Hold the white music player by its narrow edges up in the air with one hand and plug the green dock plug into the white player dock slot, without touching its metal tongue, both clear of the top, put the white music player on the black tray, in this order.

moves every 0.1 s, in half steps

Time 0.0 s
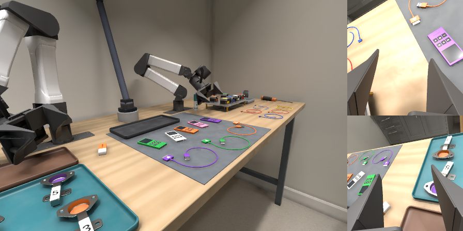C515 R433530342594522474468525409075 L549532460551553432418552479075

hold
R503500501496498502500 L498500495501502497500
R507500501493494503497 L494500487504506494495
R512500501484488507500 L490502478510514487500
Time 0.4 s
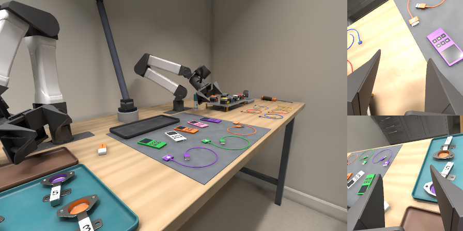C515 R434530342594522475470523407072 L548531459551553432418554481070

R519500503474482511500 L485504467516520482500
R522500501469478514500 L482504460520526476500
R524500500467476515497 L481502458521528473496
R524502500465476515500 L482498455523528472500
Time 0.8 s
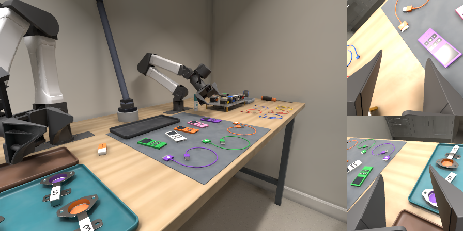C515 R438530343595525483482504402069 L545533451547555431424565501066

R522504501463476514500 L484490450522530471497
R522504501464474514500 L484486450521532469500
R524502500464474514497 L483488453519530470500
R526502499464474512500 L481492452519530470500
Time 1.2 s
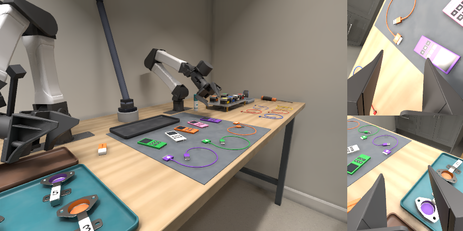C515 R442530344595529492498481402066 L542533442544557431438575523063

R527502501465474511500 L481496452519530470496
R524502500465474509500 L483496453519530470500
R524502500465474509496 L484496450519530470497
R524502500465474509500 L482494449520530471500
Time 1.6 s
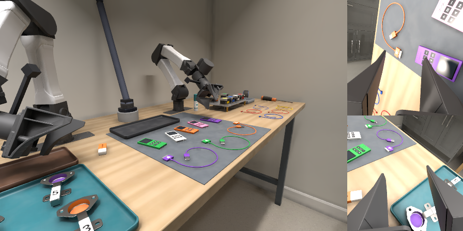C515 R447530345595532501514461409062 L539534434541560431458579544056

R524504500464474507500 L483494451520530471500
R524504500464472507500 L482494453520530471500
R524506500466472506497 L483496453520530471496
R524506500465472505500 L483496451518530472500
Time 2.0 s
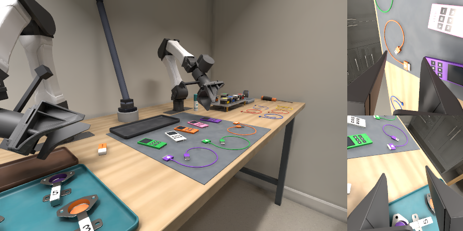C515 R451530345593536509530442424059 L535535425538563432481577561052

R524508500467472504500 L483496451518530472497
R525506502467472504500 L480496450518530472500
R523506503467472504497 L481498452520528471500
R523504503466472502500 L482500453521528473500
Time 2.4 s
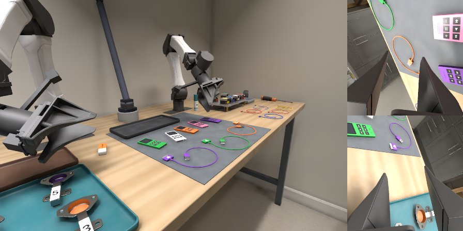C515 R455531346590540517542428445056 L532535417537565433506570571049

R522506501468472501500 L482504453521528473497
R524504500468472501500 L482506453522528475500
R524504500468472501497 L481508456524528474500
R524504500467472499500 L481510456524528474500
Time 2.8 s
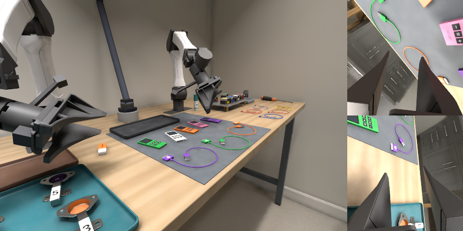C515 R459531346587543524549418469053 L529536408536568436530557577046

R523506503469470499500 L481514456523528472500
R523506503469470499500 L481518456523528472500
R522506501469470499497 L481520456523528472500
R522506501469470499500 L482520455521528473500
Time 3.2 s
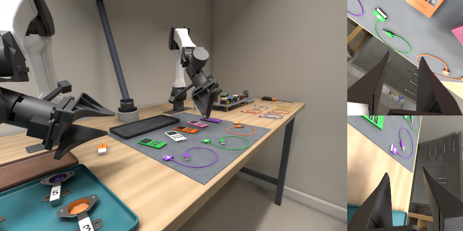C515 R463532347583546531550413495050 L525540400536571439552539576046

R523506503468470497500 L484520454521530473500
R523506503470470496500 L484520454524530474500
R523506503470470496500 L482522453524528474500
R522506501470470496500 L480522454523528472500
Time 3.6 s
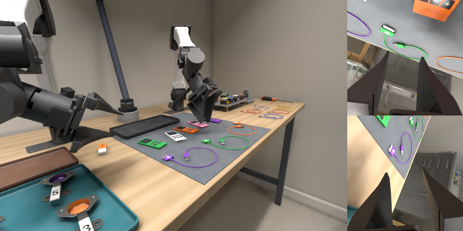C515 R468532348579550537545413522050 L523543391537573442570520569046

R522508501471470493497 L481524456523528472500
R520508500476474495500 L483520462520524476500
R516506502481480497500 L488516468516518482500
R512504501487486499500 L492510482510512489500
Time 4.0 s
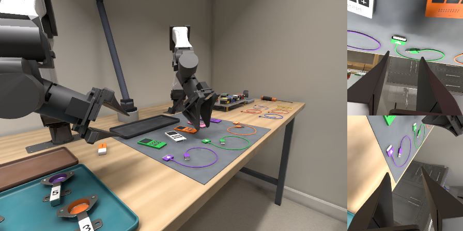C515 R471533348575552541537416540047 L520546384538574445580503560046

L495506489506506493500
hold
hold
R502504499498498501500 L499504498504502498497
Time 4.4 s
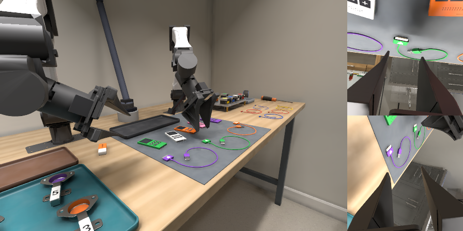C515 R471533348575552541536416542047 L520546384539574445581502559046

R504504498496494500500 L503508492501502497497
R505504498491490500497 L506512484497504499500
R511504500486484498500 L511516471493506499500
R515504500481478495500 L518522466491508500500
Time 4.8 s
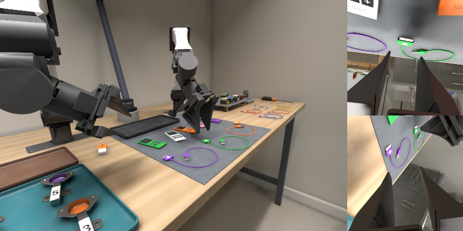C515 R472533348573553543531418549044 L521548380538572441583503556043

R520506500478474494500 L521530473
R520506500477474493500 L518534486497504499500
R520506500477474493500 L509538496
R518504501480476494500 L503540503
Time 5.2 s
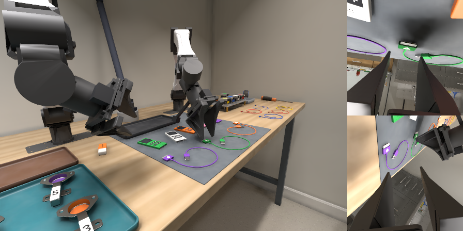C515 R476533349569556546518425564044 L523551377537569438584504555043

R516504502482480495500 L502538505504500500500
R512504501486484498500 L502532505
L502524505
hold
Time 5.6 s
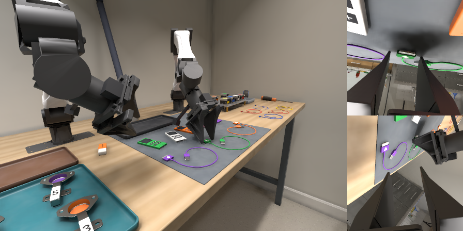C515 R477533349567557548510429570044 L523554377537570439584504555043

L504518505
L502518505503500501479
hold
hold
L499518503503502503494
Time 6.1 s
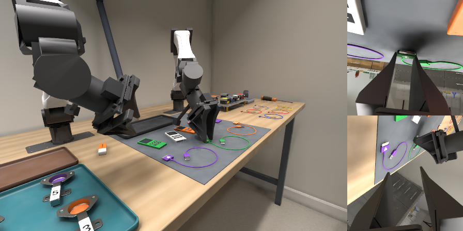C515 R477533349567557548510429570044 L524554377538570439583503555025

hold
hold
R505504498496494500500 L499508503503504501500
R508506499492488497500 L497498503503508501500
R513508499485482496500 L496484502500516500500
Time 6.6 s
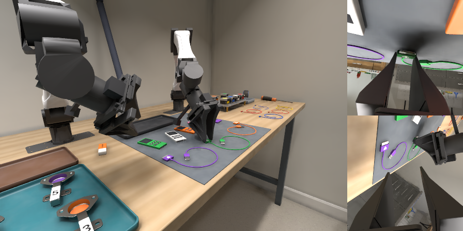C515 R478534349566557549506431572044 L524554377536570438585503553025

R515510500482476493500 L496470502500524500500
R520510500479472492500 L496466502497532499500
R520512500478472490500 L497472503497536499500
R521512502476472491500 L499480503497538499500
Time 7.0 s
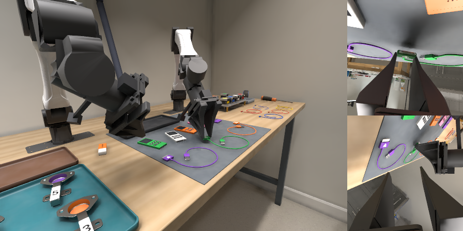C515 R481535349562560552489442580044 L523550377523570433594502534025

R521512502478470490500 L499488503497540497500
R522510501478470490500 L499492503497540497500
R521510502478470490500 L499494503497542497500
R521510502478470490500 L501492502497542497500
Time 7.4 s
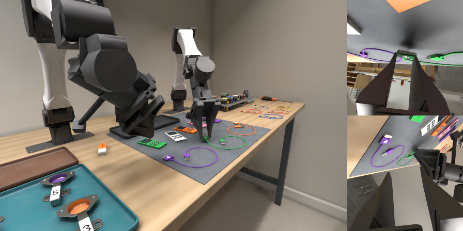C515 R485536350556562554470455584044 L522551378505570429600501508025

R521510502480470489500 L501492502497540497500
R521510502480470489500 L501492502497540497500
R520510500480470489500 L500494504499540498500
R520510500480470489500 L501496502499542498500
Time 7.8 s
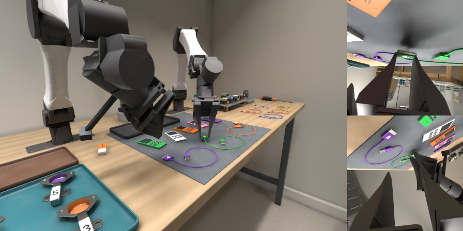C515 R488537350551565556451468581044 L521551379487569429598499482025

R520510500480470489500 L501496497499542498500
R519510503482470488500 L501504497499542498500
R521510502482470488500 L501512502501540497500
R521510502482470488500 L502520504501538497500
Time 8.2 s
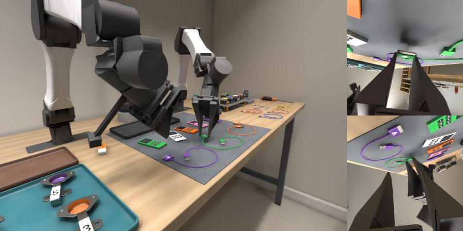C515 R492538351547567557435482574044 L521551379470569434590497457025

R521510502481468487500 L502524504502536499500
R520510500481468487500 L501526502503528501500
R518510501484472488500 L499524503503520501500
R515510500487476490500 L499520503
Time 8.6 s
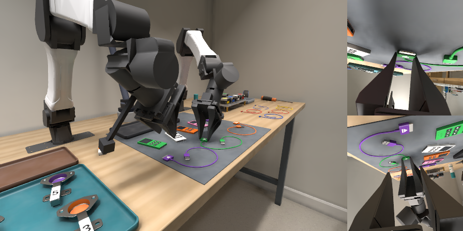C515 R495540351543569558421496562044 L521554379461569440582496442025

R512510501489482494500 L499522503503504501515
R509508500 L499522503505502502500
hold
R504506498498496501500
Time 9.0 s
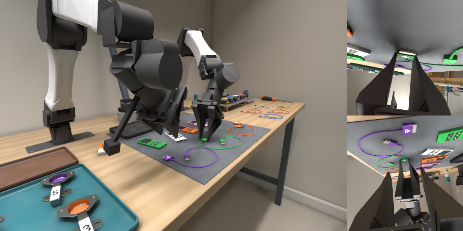C515 R496540351541570558418500558044 L521554379460569440581497442025

hold
hold
hold
hold
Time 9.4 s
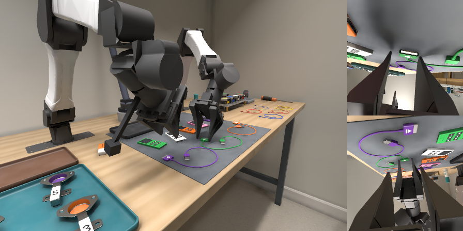C515 R496540351541570558418500557044 L520554380459569441581498442040

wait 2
L503510501
R504504500 L501498502502500499504
R507506506 L497480503502496499500
R513510514 L493462505500490500505
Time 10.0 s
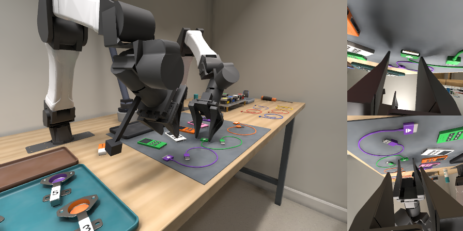C515 R497540352541570558418500557044 L519553380459570441582499442049

R524516524499496503500 L483454512498480501500
R531522535500494504500 L472456515498472501504
R534526542500494504500 L463470521498464501500
R536526543500496504500 L461482521498458501505
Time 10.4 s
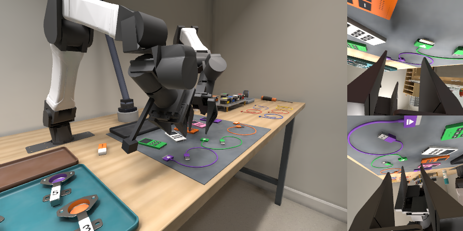C515 R502542358539570560416501554044 L514547383471570435591500459058

R537524540499496503500 L463490525499456503500
R536526541500494504500 L463490525499456503500
R535528544 L463492525499458503500
R538526542500494504500 L460492524498458501500
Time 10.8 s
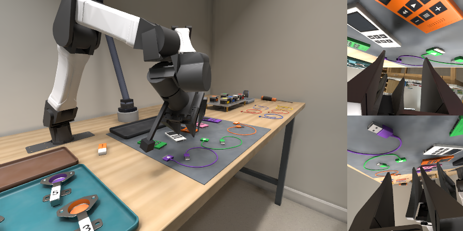C515 R508546366536571561414499551044 L507547388489571430599502486058

R542522540499494503500 L462494523496456502500
R543520538498494501500 L460496524496456502500
R542522540496494502500 L460498524497458503500
R542522540496494502500 L459500525497458503500
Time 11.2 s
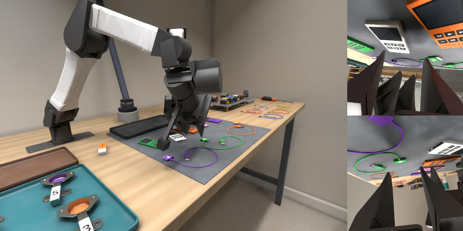C515 R515549374533571562412499548044 L500548392508571430599503515058

R541522543499494503500 L461500526497458503500
R540522541499494503500 L464500527499458503500
R534520533 L471500524498466501500
R528516523 L480498520500476500500
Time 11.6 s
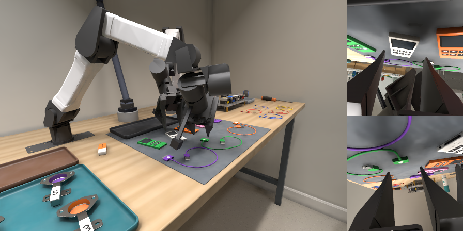C515 R521551381530572563411498545044 L494549396524571434592505538058

R516510512498498501500 L489494509
R511508506 L495494504497494499500
hold
hold
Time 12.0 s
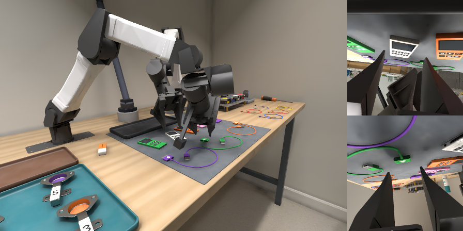C515 R522551382530572563410498544044 L493549397527571435591504542058

R505512507498502501500 L498498495498500501500
R507516512498506501500 L498506490498498501500
R507524516500506500500 L496514486501498502500
R500526515501506502500 L496524486
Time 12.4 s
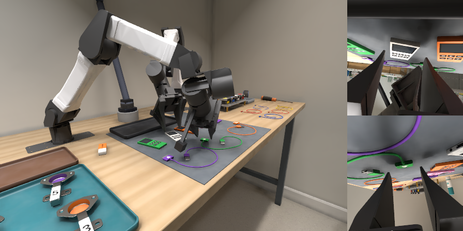C515 R524555384532571563412498547044 L494551397527572436590504542058

R499522512 L495524489
R499520507498502501500 L496522491
R500516504 L498520495
R497520503 L496524502503498501500
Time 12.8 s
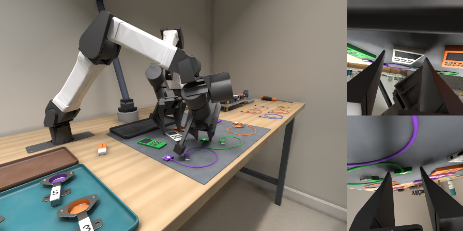C515 R524557384532571562412497548044 L493554395527571435591505542058

L501522506504498500500
hold
hold
R498520505499500503460 L501516506504500500460
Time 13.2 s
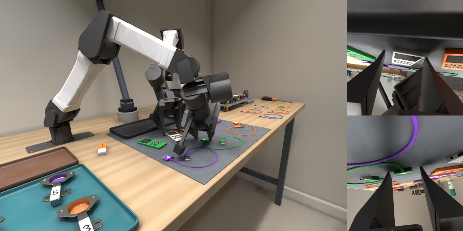C515 R524557384533571562412498548043 L493554395527571435590505543058

R497520503499500503460 L501516506504500500460
R495520504497500503467 L499516507504500500460
L498516505503500501461
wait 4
R495510502 L501506508503502501500
R495498502499500503500 L505494511502506499500
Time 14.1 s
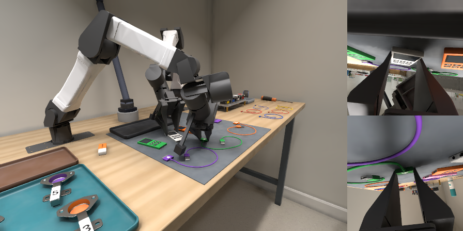C515 R524557384533571562412499548025 L493554395527571435590504542039

R491480500 L508476514500512500500
R490460498501502502500 L517456519499518498500
R488448499499502498500 L527444521497524497500
R494438496 L535446524495532498500
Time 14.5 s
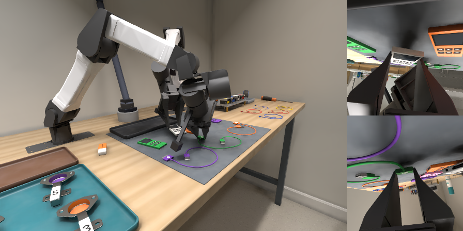C515 R522553384532571562413497549025 L496547398520570432595503530039

R491440495497502493500 L540458531497538497500
R483448497498504496500 L542468536497542497500
R479456496 L542472540498544496500
R474466496500504500500 L544472540498544496500
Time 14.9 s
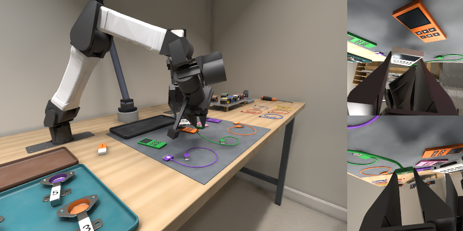C515 R520545384535571562413500549025 L504541405502570428600501503039

R471472500501506502500 L546476534498544495500
R469476505 L546482530498544495500
R469478509500506500500 L547490523498544496500
R472480510 L549494516498544496500
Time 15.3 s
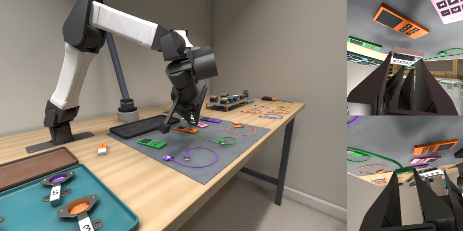C515 R514542386535571561414498551025 L513539410483569430597498475039

R473482512 L549488507498544495500
R474484516497504499500 L549486496496542495500
R481488521497504499500 L539488489497536497500
R487490525 L527492488499528498500
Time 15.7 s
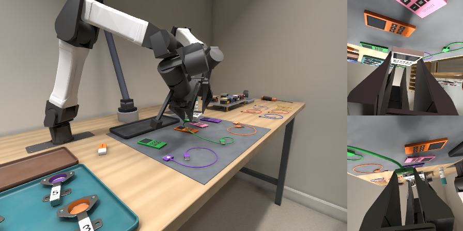C515 R510541388537571560415498553025 L520538410468569435587495451039

R496492521 L514494487499516498500
R500492515 L503494488
hold
hold
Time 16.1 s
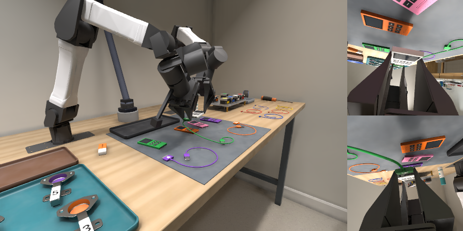C515 R510541391536571560415498553025 L521538409465570437585494447039

hold
R500494504
R501494506
R502494510 L499498494
R502494510499500498500 L498498495501498502500
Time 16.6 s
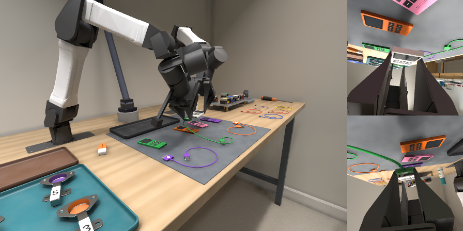C515 R511541392536571560415498553025 L521538409465570437585494447039

R503496512 L498498495
R503496512 L498498495
R501498513500498500500 L498498495500498500500
R500498511
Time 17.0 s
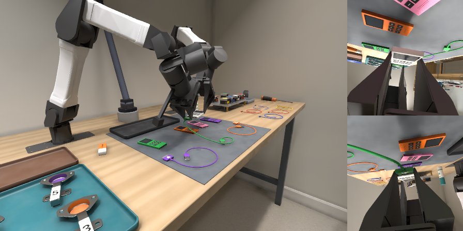C515 R511541393536571561415498553025 L521538410466570437586496448039

L498498495
hold
L498498495
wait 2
R501500508 L497500497
R501500513500498500500 L493500499500502500500
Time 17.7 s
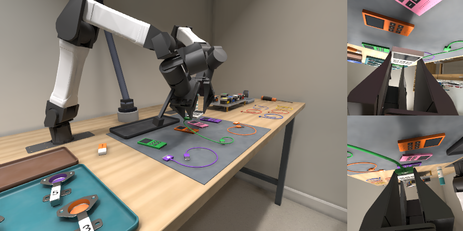C515 R511541394536571561415498552025 L520538410466570437586496449039

R500500515500496500500 L493500499
R500500515500496500500 L493500499500504500500
R502498514502496499500 L491496495498504501500
R505496515503496497500 L491492491496504500500
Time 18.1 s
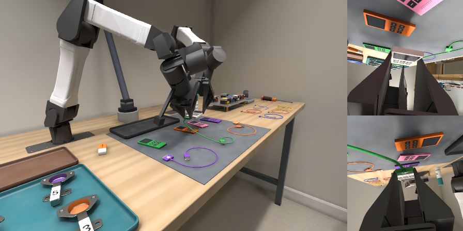C515 R511541396535571562414498551025 L519538409465570438585496448039

R510490522506494493500 L491488484492506501500
R512488527508492492500 L488482479487508501500
R513486529 L488480477
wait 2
R521474543513488485500 L481464462477512503500
R530462559519484479500 L474448446467516506500
R538452577525478473500 L465430430458522508500
R545440596532474468500 L455414417449526509500
R548430614536468462500 L445396406439532511500
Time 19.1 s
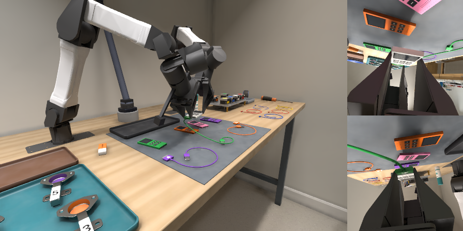C515 R512540397535570563414498550025 L519537409465569437585495447039

R550420629540462458500 L436380395433538512500
R554412642545458454500 L427366388427542513500
R555404653549456452500 L420354382421544513500
R555404653547454453500 L420354384421546513500
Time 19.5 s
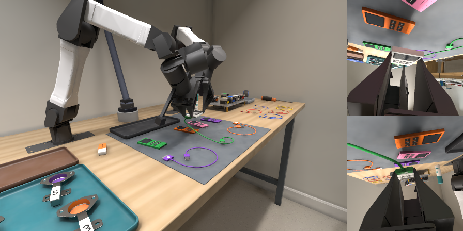C515 R512539398536568564413499550025 L519537408465568436584494447039

R552408648545456454500 L422358388423544514500
R546422628539462461500 L432378401433538512500
R539438607532470468500 L443400416446530511500
R533454584526478475500 L457424432458522510500
R524468559519484483500 L468446448470516507500
R514482537511490491500 L481466467483510505500
R502494514504498498500 L490488487495502502500
R490508491496504506500 L501506508507496501500
R479518472490508513500 L511522526517492499500
R478520470489510514500 L513524529519492498500
R480516478490508513500 L507522525517494499500
R488510492496504506500 L503510512509496500500
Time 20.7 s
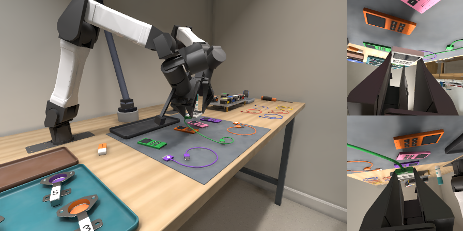C515 R512541396536571561414498552025 L520538409465570437585496448039

R496502502501500502500 L499500498500500500500
R497502503501500502500 L500498496500500500500
hold
hold
R498502501501500502520
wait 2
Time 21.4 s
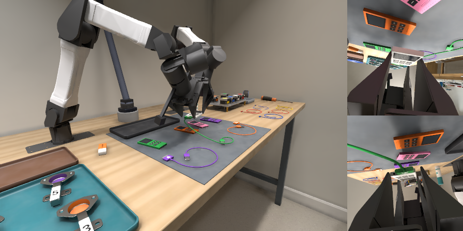C515 R512540397535570562414498551045 L519538409465570437585496448039

hold
R496500500
R492494492
R489484485
R484466468500500500500
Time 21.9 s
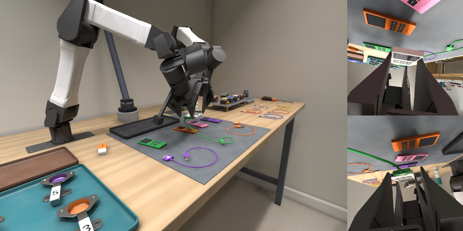C515 R510540395534571562414496551045 L519538409465570437585496448039

R478450451 L497498499
R470442437 L485500505500502500500
R461442427 L467500515500506500500
R458446420499498494500 L437504530500510500500
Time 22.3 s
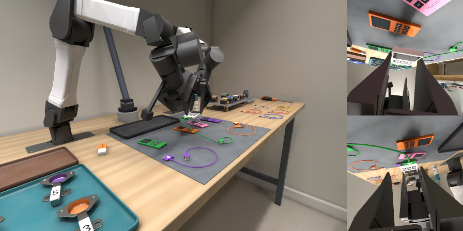C515 R503534383533571562414495551045 L516538410463570439584496446039

R457452418500498496500 L414504542498514501500
R466458434 L402502550496518502500
R477470453 L400500551496518502500
R487486475 L404502549496518500500
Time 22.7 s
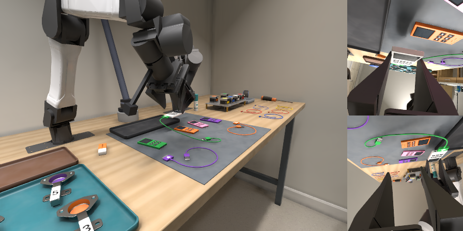C515 R497527371534571561414497551045 L497539419456570443577497437039

L407506548497516499500
L417518545498514501500
R503498497 L427528539498512501500
L441538530496510502500
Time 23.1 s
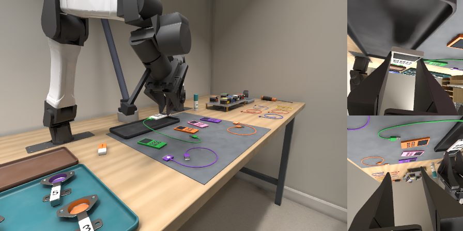C515 R497527371534572561414497551045 L482544427451570448571497430039

L448542521496510502500
L463540514
L474536511498504501500
L486534508
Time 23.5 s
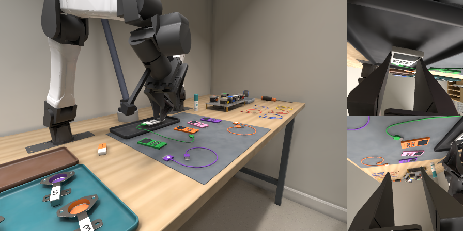C515 R497527371534572561414497551045 L476550430449569448569496427039

L492534508503500501500
L498528505
L500522504504500498500
hold
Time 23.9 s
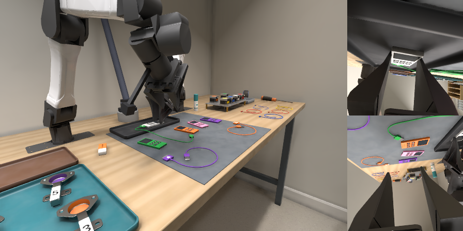C515 R497527371534572561414497551045 L475552429448567447569496427039

L504526514
hold
L505526515
hold
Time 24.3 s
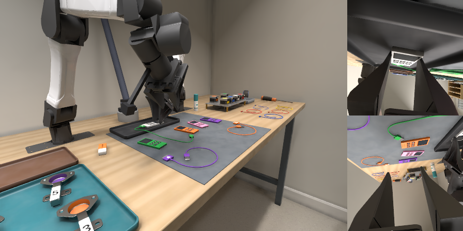C515 R497527371534572561414497551045 L475552428448567447568496427039

L505526517509500496519
hold
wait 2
L504524518
L505512517
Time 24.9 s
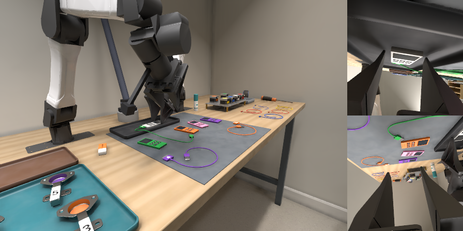C515 R497527371534572561414497551045 L475552428448567446569495427058

L507496516507500497500
L512468517505500498500
L516438511500500500500
L530412500494500501500
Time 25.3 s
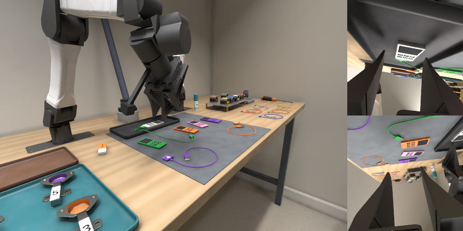C515 R497527371534571561414497551045 L477546431449569449569497427058

L548404499492500501500
L564406507494500501500
L574412513496500500500
L563428514
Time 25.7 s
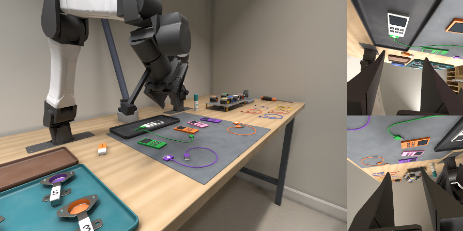C515 R497527371534571561414497551045 L490530432449567446569495428058

L547446512497502499500
L525468507497502499500
hold
L502488499
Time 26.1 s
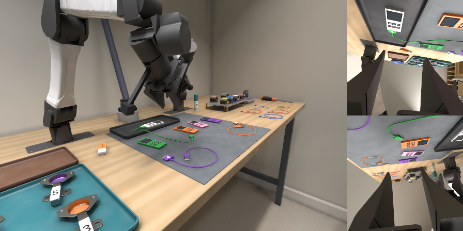C515 R497527371534571561414497551045 L494527434449568447569494428058

hold
hold
hold
hold
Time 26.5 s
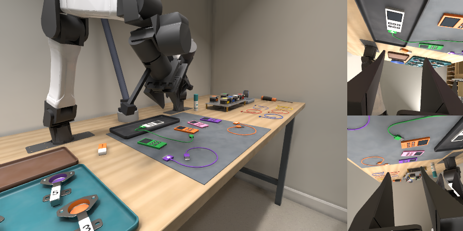C515 R497527371534571561414497551045 L494527434450568447569495428058

hold
hold
hold
hold
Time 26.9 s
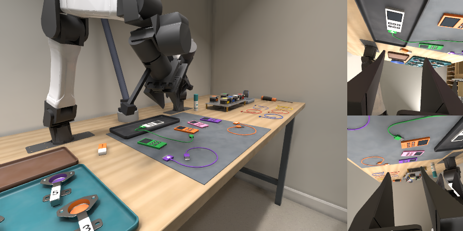C515 R497527371534571561414497551045 L494527434450568447569495428058

done
